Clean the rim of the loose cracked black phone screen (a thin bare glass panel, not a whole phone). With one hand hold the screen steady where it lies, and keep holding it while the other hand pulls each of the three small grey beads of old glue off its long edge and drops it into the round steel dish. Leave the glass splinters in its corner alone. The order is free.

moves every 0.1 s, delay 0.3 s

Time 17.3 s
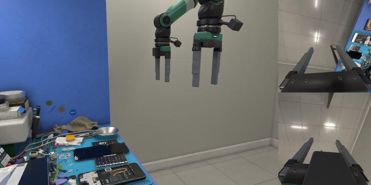C510 R524530485500600500464500593080e564425501 L547524406498600500421498438080e584413413

hold
B501505497
B505516490
B511531480
B516544472
B519552466
B520554465
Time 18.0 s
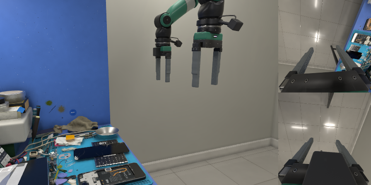C510 R525530483500600500466500594080e565425499 L547524403498600500420498440080e583413411

B518550468
B514541474
B507526483
B501510493
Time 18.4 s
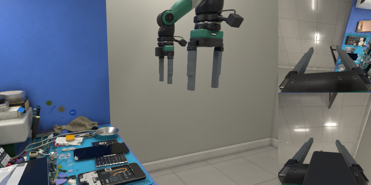C510 R526530469500600500475500597080e568425483 L540524388498600500415498448080e578413393

hold
hold
hold
hold
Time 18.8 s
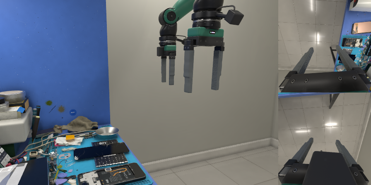C510 R527530463500600500479500598080e569425473 L538524381498600501413498451080e575413383

hold
R499499499 L499500500500501500500
R498499499500500501497 L497499501500502501496
R495497497 L495498502501505502500
R492496496500500502500 L492497503501507503491
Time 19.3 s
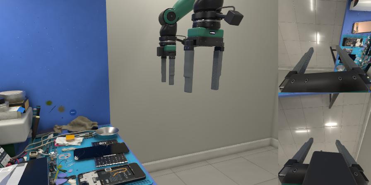C510 R527530464500600500479500598080e569425474 L538524382498600501413498451080e575413383

R487494494500499503496 L488497504501510504500
R485492493500499504490 L485496505501513505493
R482490492500499505500 L482495506501516506500
R479488490499499506494 L479493507502518507493
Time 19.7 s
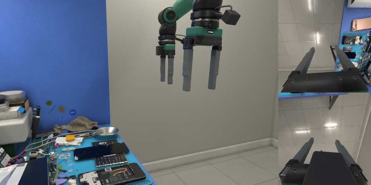C510 R525529463498600500479500598073e569425473 L536523383495600502410497456071e575412383

R477487489499499506500 L477492507501520508500
R476486488499499506494 L476491508501521509493
R475486487499499506500 L475490508500522509500
R476485487499499507494 L474489508500522509493
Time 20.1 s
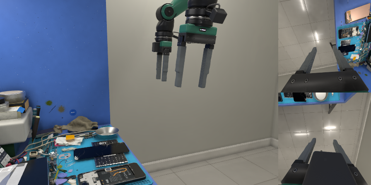C510 R519525460493600500478499597061e569425472 L530521385489599505404491473057e575412383

R477485487499499507500 L476489508499521509500e512514501
R477484486499499507494 L476488508499521510493e513514500
R477484486499499506500 L477488508499521510500e509509500
R477483485499499506494 L477487508498521511493e503503500
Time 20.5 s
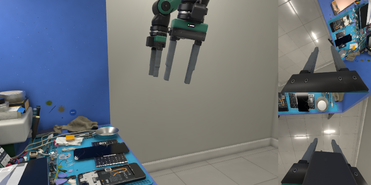C510 R511521456486599498477498597049e566423470 L522518387481598508402481498043e575413384

R478483485499499506500 L477487508498521511500e500500500
R479483485499499507494 L477486508497521511493
R479483486499499507500 L477485508497521511500
R480482485499499506494 L477484508496521512493
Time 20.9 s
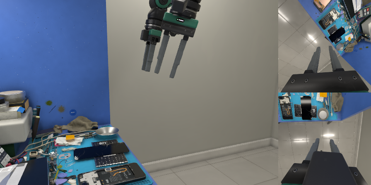C510 R504515451479598497476497597037e565422469 L514514390472595512407470522029e578416384

R480481485498499506500 L478484508495521512500
R480481484498499506494 L479483508495520512494
R480481484498499507500 L479482508495520512500
R480481484499499507494 L480482508494520512492
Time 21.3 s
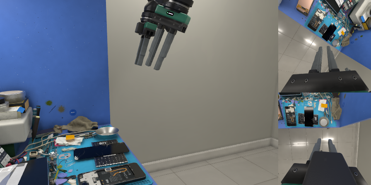C510 R497509446471596496475497597025e564420467 L506509392463592517420460545015e578416384

R481480484499499506500 L480481507494520513500
R482479483498499506500 L480481507493519513500
R482479483498499506500 L481480507493519513500
R483479483498499506500 L481480507492519513500
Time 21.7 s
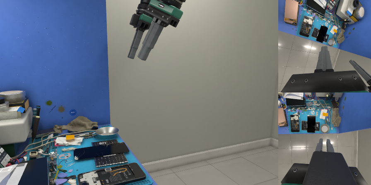C510 R490503441464593494474496596013e563419465 L499503395455587520439454564000e579417384

R483479483498499506500 L482479508492519514500
R483478483498499506500 L482479507491518514500
R484478483498499506500 L483478508491518514500
R485478483497499507500 L483477507491518514500
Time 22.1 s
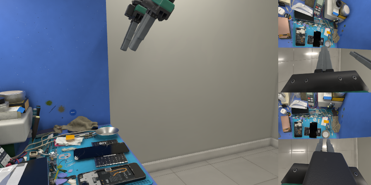C510 R484496435458590491473497596013e562417463 L493496397448582524462452579000e579417384

R485477482497499507500 L484477507490518515500
R486477482497499506500 L485477507490517515500
R486476482498499506500 L485476507489516515500
R486476482498499506500 L485475507489516515500
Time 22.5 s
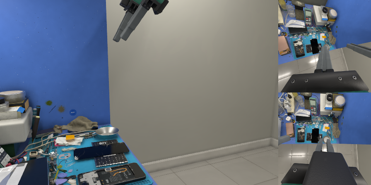C510 R479488429452587488472497596013e561415460 L487489400440575527487457590000e580418384

R487477483498499506500 L487476507489516515500
R488477483497499506500 L488477506489515514500
R489478484497499505500 L489478506490513514500
R491480485497499505500 L490479505490512513500
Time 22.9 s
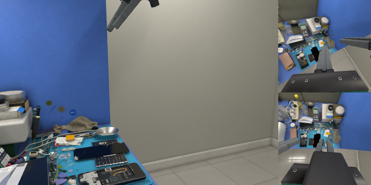C510 R474481423446583486471498596013e560413458 L482481402433568530511469594000e581419384

R492482487498499504500 L492481505491510512500
R493484488498499504500 L493482504492509510500
R494486490 L494485504493508509500
R495488491499499503500 L494487503494507508500
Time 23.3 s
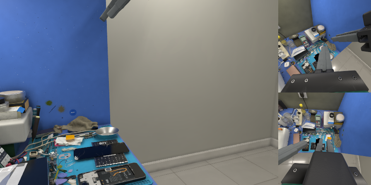C510 R471473418441579482470499596013e560412457 L479474404428561533530484594000e582420384

R496491493 L496490502495505506500
R497493494499500502500 L497492502496504505500
R498495496 L498494502497503503500
R499496498499500501500 L499496501498502502500
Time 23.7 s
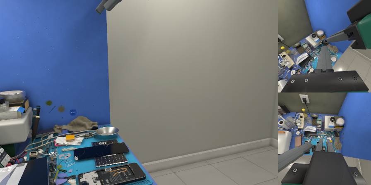C510 R469469415439577481469500595013e559410455 L477469405425556535540495592000e582420385

hold
L500499500
hold
hold
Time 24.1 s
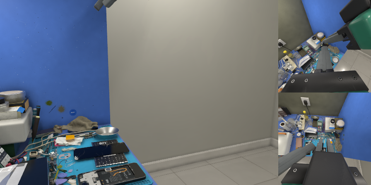C510 R468467413438576480469500595013e559410455 L476467406424555536543500590000e582420385

R500501500 L500501500
R500503500 L500503500
R500507500e500506500 L500507500e500506500
R500511500e500512500 L500511500e500512500
R500515500e500517500 L500515500e500518500
R500519500e500520500 L500518500e500520500
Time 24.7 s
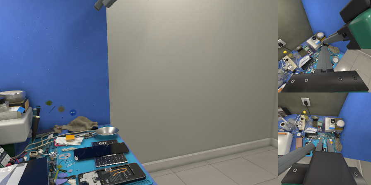C510 R468467413438576480469500595013e559410455 L476467406424555536543500590000e582420385

R500523500e500523500 L500523500e500523500
R500527500e500525500 L500527500e500525500
R500530500e499526499 L500531500e499526500
R500532500e499525499 L499532500e498526500
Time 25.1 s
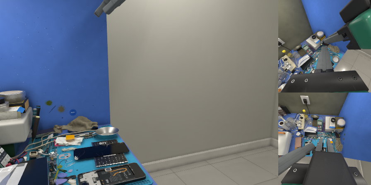C510 R468473413438576480469500595013e559415455 L476472406424555536543500590000e582425385

R500531500e499526499 L499531500e499526500
R500529500e500527500 L500528500e500527500
R500526500e500527500 L500526500e501528500
R500527500e500527500 L500528500e500527500
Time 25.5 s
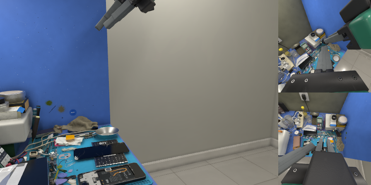C510 R468483413438576480469500595013e559423455 L476482406424555536543500590000e582433385

R500526500e500527500 L500527500e500527500
R500527500e500526500 L500527500e500527500
R500527500e500526500 L500527500e500527500
R500527500e500526500 L500527500e500527500
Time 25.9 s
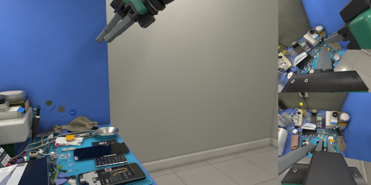C510 R468492413438576480469500595013e559432455 L476492406424555536543500590000e582442385

R500526500e500527500 L500526500e500527500
R500527500e500526500 L500526500e500527500
R500527500e500526500 L500526500e500527500
R500527500e500526500 L500526500e500527500
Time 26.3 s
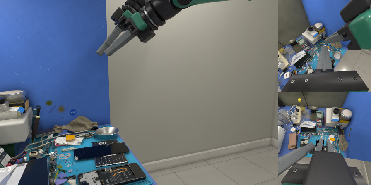C510 R468501413438576480469500595013e559441455 L476501406424555536543500590000e582451385

R499525500e500527500 L500526500e500527500
R499527500e500527500 L500528500e500527500
R500527500e500527500 L500528500e500528500
R500527500e500528500 L500527500e500527500
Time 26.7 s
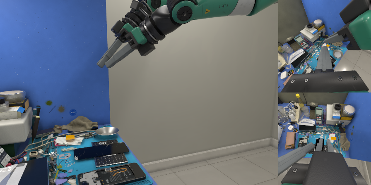C510 R468510413438576480469500595013e559450455 L476510406424555536543500590000e582460385

R500525500e501528500 L500525500e500527500
R500527500e500527500 L500527500e500527500
R500527500e500527500 L500527500e500527500
R500527500e500527500 L500527500e500527500
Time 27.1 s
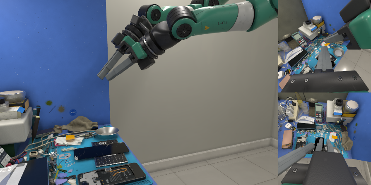C510 R468519413438576480469500595013e559459455 L476519406424555536543500590000e582469385

R500527500e500527500 L500527500e500527500
R500527500e500527500 L500527500e500527500
R500528500e500527500 L500528500e500527500
R500528500e500527500 L500527500e500527500
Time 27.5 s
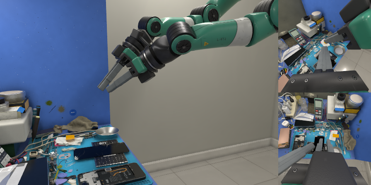C510 R468528413438575480469500595013e559468455 L476528406424555536543500590000e582478385

R500526500e500527500 L500526500e500527500
R500526500e500527500 L500526500e500527500
R500525500e501527500 L500526500e500527500
R500527500e500527500 L500527500e500527500
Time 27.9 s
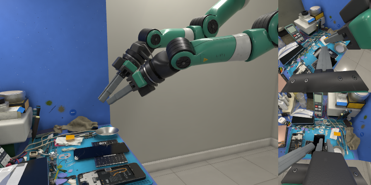C510 R468537414438576480469500595013e559477455 L476537406424555536543500590000e582487385

R500528500e500527500 L500528500e500527500
R500528500e500527500 L500528500e500527500
R500527500e500527500 L500527500e500527500
R500526500e500527500 L500526500e500527500
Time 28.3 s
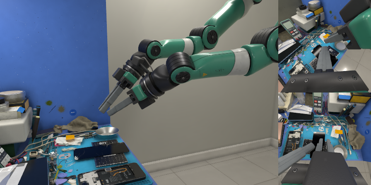C510 R468546413438576480469500595013e559486455 L476546406424555536543500590000e582496385

R500526500e500527500 L500526500e500527500
R500527500e500527500 L500527500e500527500
R500526500e501528500 L500526500e500527500
R500523500e501528500 L500523500e501528500
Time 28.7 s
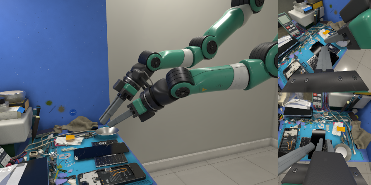C510 R468555413438576480469500595013e559495455 L476555406424555536543500590000e582505385

R500519500e501527500 L500519500e502527500
R500515500e501521500 L500515500e501521500
R500510500e501514500 L500510500e501513500
R500506500e500506500 L500506500e500506500
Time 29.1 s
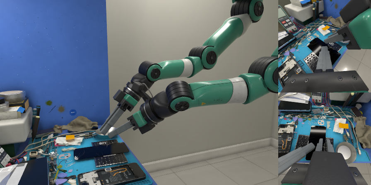C510 R468563413438575480469500595013e559504455 L476563406424555536543500590000e582514385

hold
hold
hold
hold
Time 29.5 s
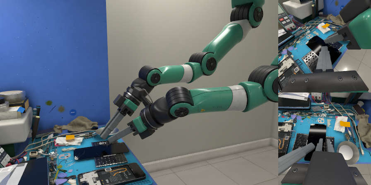C510 R468566413438576480469500595013e559510455 L476566406424555536543500590000e582520385

R500502500 L500502500
R500505500e500505500 L500505500e500505500
R500506500e500507500 L500506500e500506500
R500505500
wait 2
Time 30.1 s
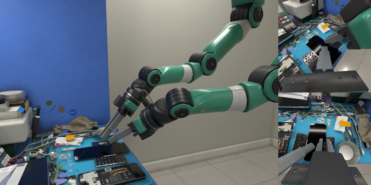C510 R468567413438576480469500595013e559510455 L476567406424555536543500590000e582520385

R500502500 L497504502500501500500
R500504501 L495507504499501499500
R499506501 L493510506499502498500
R498507501501500499500 L493510506499502497500
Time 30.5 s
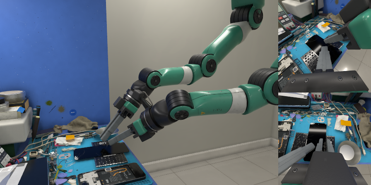C510 R468568413438576480469500595013e559511455 L476568406424555536543500590000e582521385

R498507501 L496510504
R498506501501499499500 L498509501
R499505501 L500508500
R499504501 L500508500
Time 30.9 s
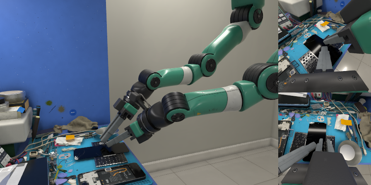C510 R468570414438576480469500595013e559511455 L474571408426556537544500590000e578517385

L501507500499500499500
hold
hold
hold
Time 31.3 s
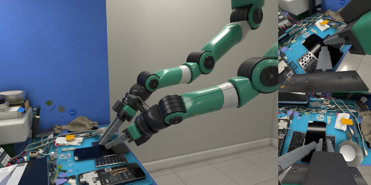C510 R467572414439576480469499595013e557508454 L473572408426557537545500589000e575514385

hold
hold
hold
R502501500
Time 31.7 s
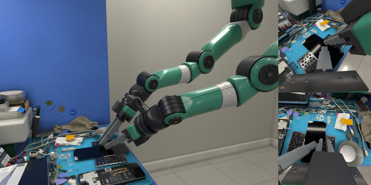C510 R467572414439576480469499595013e557508454 L473572408426557537545500589000e574513385

R502501501
hold
hold
R501500500
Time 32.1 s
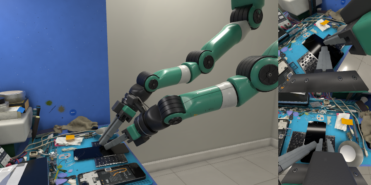C510 R467572414439576480468499595013e557508454 L472572408426557537545500589000e574513385

hold
hold
hold
hold
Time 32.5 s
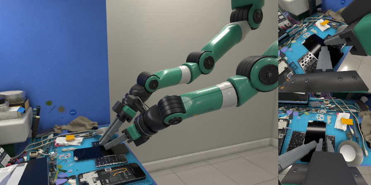C510 R467572414439576480468499595013e557509454 L473572408426557537545500589000e574513385

R502501500
R503502499499501499500
R503504499
R502504499
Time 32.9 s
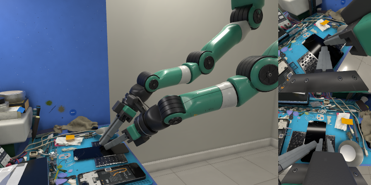C510 R467572414439576480468499595013e557509454 L473572408426557537545500589000e574513385

hold
hold
hold
R501501501500500500495
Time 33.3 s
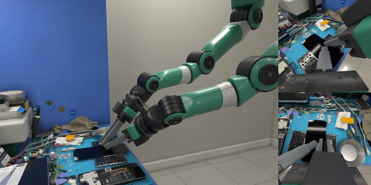C510 R468573414439577480469501595013e557509454 L473572408426557537545500589000e574513385

hold
R501501501500500500496
R502501500500500500497
hold
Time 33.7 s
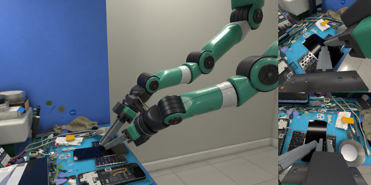C510 R468573414439577480469501595007e557508454 L473573408426557537545500589000e574513385

hold
hold
hold
hold
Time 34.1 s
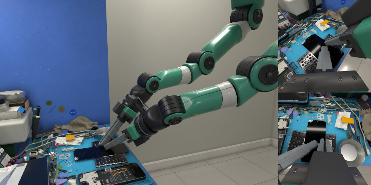C510 R468573414439576480469500595004e557509454 L472573408426557537545500589000e574513385

R501499499500500500497 L505507500
R501497499
R501496499
R500495499500500500504 L505508501
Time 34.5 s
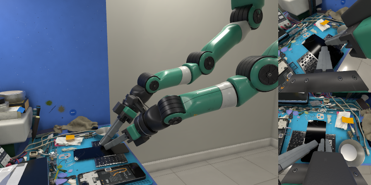C510 R468573414439576480469500595003e557509454 L472573408426557537545500589000e574513385

R500494499
R500495499
R501497501
R501496501
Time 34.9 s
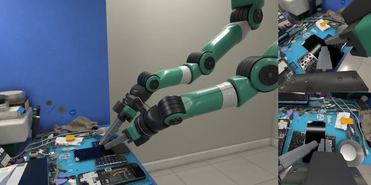C510 R468571414439576480469500595003e558509454 L473573408426556537545500589000e575513385

R501495501
R502496500
R502498500
hold
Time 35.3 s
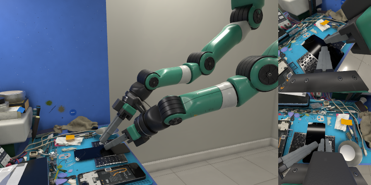C510 R467570414439576480469500595003e558509454 L472573408426556537545501589000e574513385

R501500500
hold
hold
R500497509499500502500 L505507500
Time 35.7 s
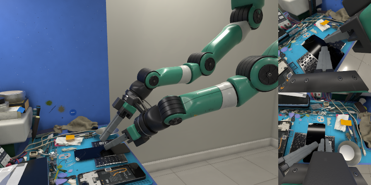C510 R467569414439577480469500595003e558510454 L472573408426556537545501589000e574513385

R499494519499500503500
R498493535499500505500 L505506499
R496494547499500505500 L506506499
R495500553499500504500 L505506498
R494506553
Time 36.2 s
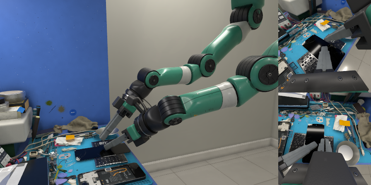C510 R467568416438575480469501595003e559512456 L472573408426556537545501589000e574513385

R496513542500500499500
R497517528501500498510
R499514515
R500508506501500499500
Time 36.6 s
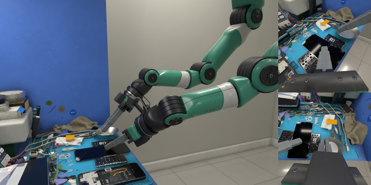C510 R465567432434572479469500595003e563520466 L473573407426557537545500589000e575514385

hold
hold
hold
hold
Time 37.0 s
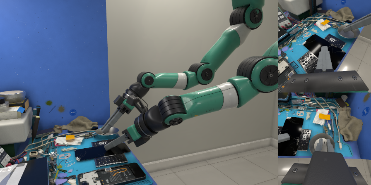C510 R464571439435573479469500595013e562521469 L473573407426557537545500589000e575514385

R503493496499500501500
R504486490499500503500
R507485480499499504500
R509488470
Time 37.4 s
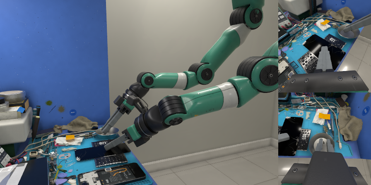C510 R464572439436574479469500595013e562520469 L473573407426557537545500589000e575514385

R511494463499498501500
R512498461
R512503460501498497500
R511508462502498495500
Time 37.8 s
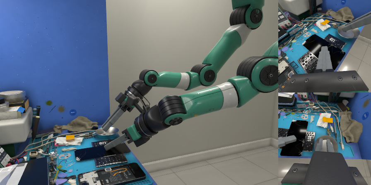C510 R466567434433571478469500595013e565522467 L473573407426557537545500589000e575514385

R509513468503499493500
R507516477502499493500
R505513487502500494500
hold
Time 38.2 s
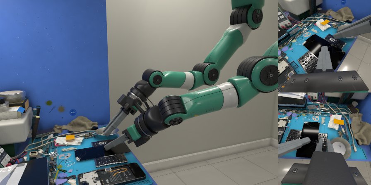C510 R469567421435573477467500594013e564519461 L473573407426557537545500589000e575514385

hold
hold
hold
hold
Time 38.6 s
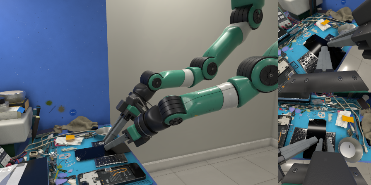C510 R471572415440577479466500594013e561514456 L473573407426557537545500589000e575514385

hold
R502502502499499502500
R504503503498498503500
R504505503
R503504502499499502500
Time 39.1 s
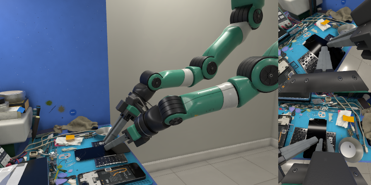C510 R471572415441578479466500594013e561514456 L473573407426557537545500589000e575514385

R501503501
hold
hold
R501502500500500500495
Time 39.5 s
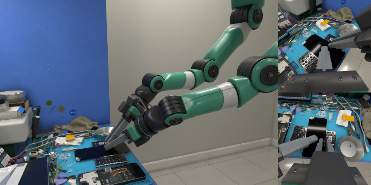C510 R472573415439576476465501594013e563517458 L473573407426557537545500589000e575514385

hold
hold
R502502501501500499497
hold
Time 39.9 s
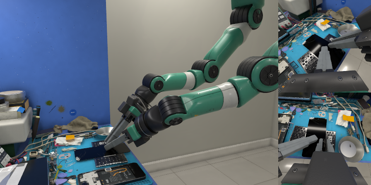C510 R472573415438575476465501594012e563517458 L473573407426557537545500589000e575514385

R502502499500500499497
hold
hold
R502501500500500500504
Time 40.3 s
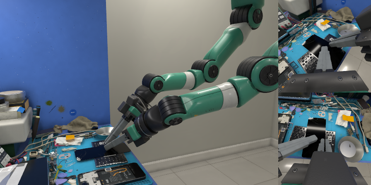C510 R471573416438575477465500594003e563517458 L473573407426557537545500589000e575514385

R502500500
R502499500 L505507501
R501497499
R501496499 L506508501
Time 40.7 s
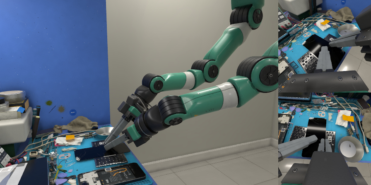C510 R471573416438575477465500594003e563517458 L473573407426557537545500589000e575514385

R500495499
R500494499
R501496500
R501496501
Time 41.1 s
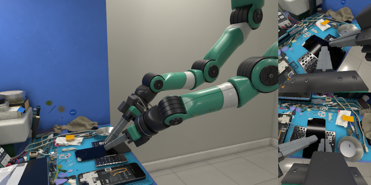C510 R471572415439575477465500594003e563517458 L473573407426556537545501589000e575514385

R502496501
R502495501
hold
R501498500
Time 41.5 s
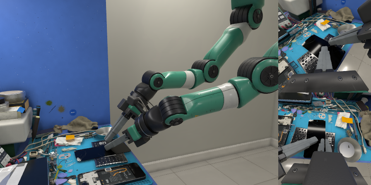C510 R471570415438575477465500594003e563517458 L473573407426556537545501589000e575514385

hold
hold
hold
hold
hold
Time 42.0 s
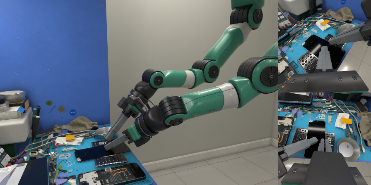C510 R471569415438575477465500594003e563517458 L473573407426556537545501589000e575514385

R500497507499500502500 L505507501
R498494516499500505500 L504506501
R494493530498500506500 L504506502
R491494541498500506500 L503506503
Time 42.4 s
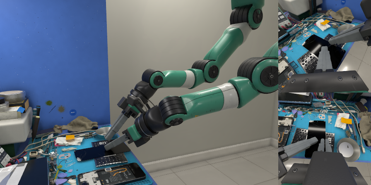C510 R471569415438575477465500594003e563517458 L473573407426556537545501589000e575514385

R488499546499500503500
R489506546500500500500
R491513536501500497500
R495517525502500496510
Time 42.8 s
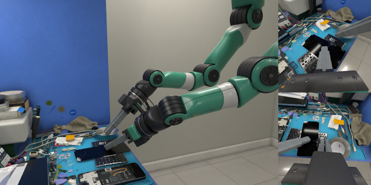C510 R469567425434571475465500594003e566521463 L473573407426557537545500589000e575514385

R498514513
R500508505
L504506501
hold
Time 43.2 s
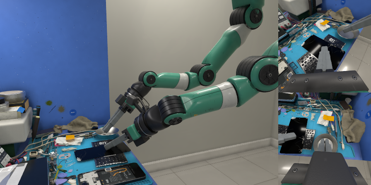C510 R466571437436573475464500593003e564522469 L473573408426557537545500589000e575513385

hold
hold
hold
hold
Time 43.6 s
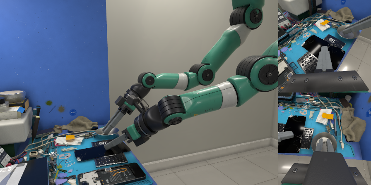C510 R466572437436573476464500593013e563521469 L472573408426557537545500589000e574513385

R503493496499500502500
R505486491498499504500
R511484478498498505500
R515489466498497504500
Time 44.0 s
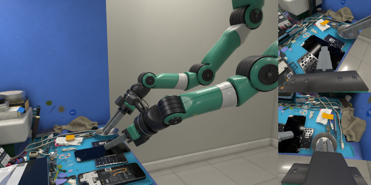C510 R466572437436573476464500593013e563521469 L472573408426557537545500589000e574513385

R519497456499496501500
R519506454501496499500
R516513463502497497500
R511516474502498496500
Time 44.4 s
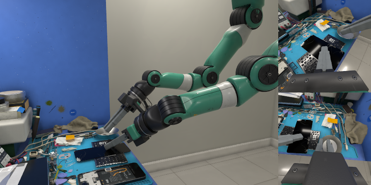C510 R469567430433570473462500593013e567524468 L472573408426557537545500589000e574513385

R506512487
R503506495
R502503499
hold
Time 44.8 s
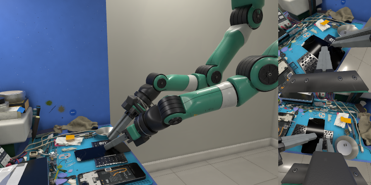C510 R473571418436572472460500591013e568523462 L472573408426557537545500589000e574513385

hold
hold
hold
hold
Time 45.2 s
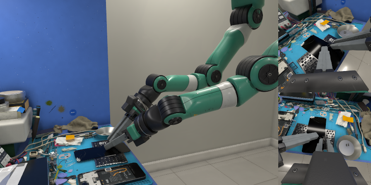C510 R474572417437573472459500591013e567522461 L472573408426557537545500589000e574513385

R501500500
hold
R502501499
R503503498500501500500
R503504498
R502505499
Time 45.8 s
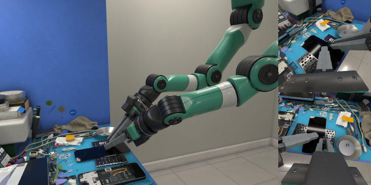C510 R474572417437573472459500591013e567522461 L472573408426557537545500589000e574513385

hold
hold
hold
R501502501500500500495
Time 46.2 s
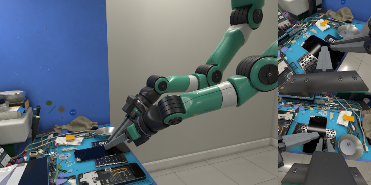C510 R474573416437573473460500592013e567522461 L472573408426557537545500589000e574513385

hold
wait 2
R502501500500500499497
hold
hold
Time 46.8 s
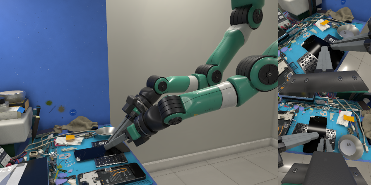C510 R474573416437572472460500592007e567522461 L472573408426557537545500589000e574513385

hold
R501501500500500500497
R501499500 L505507500
R501498500
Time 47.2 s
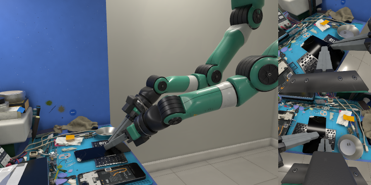C510 R474573417437573472460500592003e567522461 L472573408426557537545500589000e574513385

R501496499500500500504
R501495499 L505508501
R500494499
R501496500
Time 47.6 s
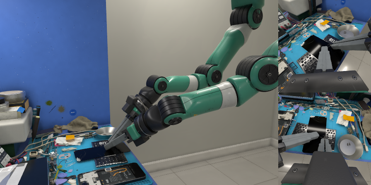C510 R474573417437573472460500592003e567522461 L472573408426557537545500589000e574513385

R501497501
R501496501
R501495500
R501495500
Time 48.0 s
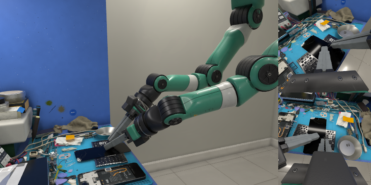C510 R474571416437572472460500592003e567522461 L472573408426556537545501589000e574513385

hold
hold
hold
hold
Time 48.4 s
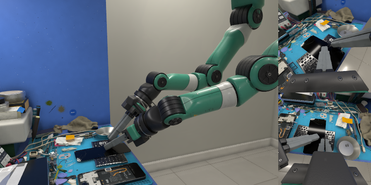C510 R474569416437572472460500592003e567522461 L472573408426556537545501589000e574513385

hold
R499497507499500502500 L506507500
R496494514498500504500 L505507500
R492492526498500505500 L505506500
R488494535 L504506501
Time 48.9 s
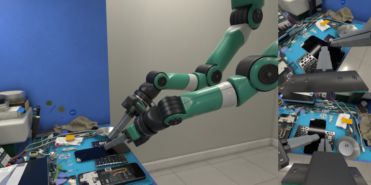C510 R474569416437572472460500592003e567522461 L472573408426556537545501589000e574513385

R485500541500500501500
R485506540501500498500
R488513532501500497500
R493516521502500496510
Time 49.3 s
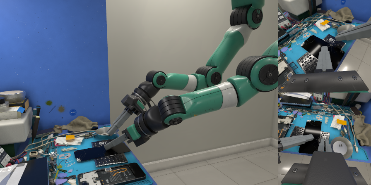C510 R471567423434569471460500592003e568524465 L473573408426557537545500589000e574513385

R497514511
hold
hold
hold
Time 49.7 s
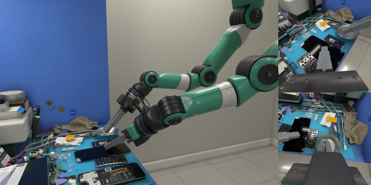C510 R467570434436571471460500592003e565523470 L472573408426557537545500589000e574513385

hold
hold
R502491501499500502500 L502502500500500500500
R502481501498500505500 L500497500
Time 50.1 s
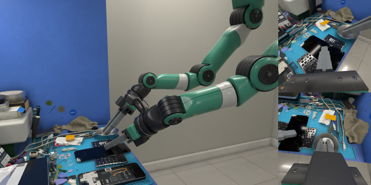C510 R466571436437572472460500592013e564522470 L472573408426557537545500589000e574513385

R505472504496500509500 L500488500501500501500
R508468506494500512540 L500479499
R514468510494500514540 L505471495
R521469513494500514540 L513469491500500500540
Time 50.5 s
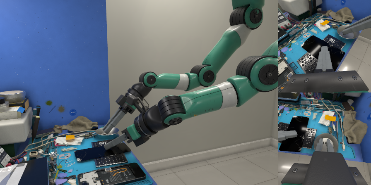C510 R467569436435571472460500592013e565523470 L472572408426556537545501589000e574513385

R525473515495500512540 L523469488501500502540
R526478516495500510533 L531470486502500504540
R521484513497500508500 L536473487504500507540
R516490509498500505500 L536478489505500509540
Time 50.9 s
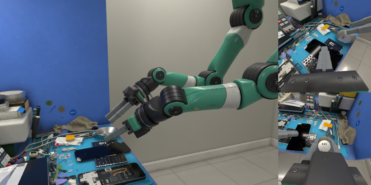C510 R470559438426559468460500592047e575530474 L474564407426556537545500589002e580519384

R509495505499500503500 L530484492504500509535
L521489495503500507500
L512494498502501504500
hold
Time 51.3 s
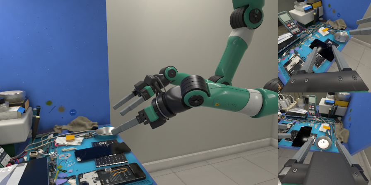C510 R478552443421550465460500592080e585535478 L485555402422550539544500590059e593529383

hold
hold
hold
hold
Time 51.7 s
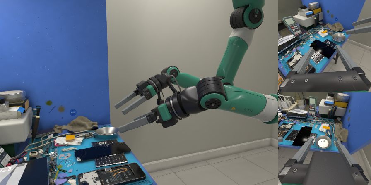C510 R479552444420549465460500592080e586536478 L490552401420544540545500589080e600533382

hold
R499500500
hold
hold
R499500500
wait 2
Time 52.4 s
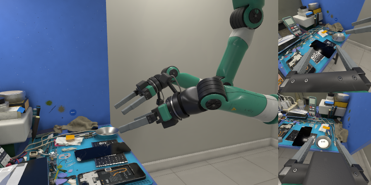C510 R479552444420549465460500592080e586536478 L490552401420544541545500589080e600533382

hold
hold
hold
hold
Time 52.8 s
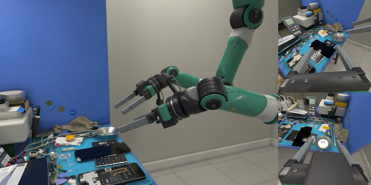C510 R479552444420549465460500592080e586536478 L490552401420544541545500589080e600533382

hold
hold
hold
hold
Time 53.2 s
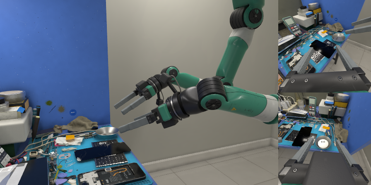C510 R479552444420549465460500592080e586536478 L490552401420544541545500589080e600533382

done
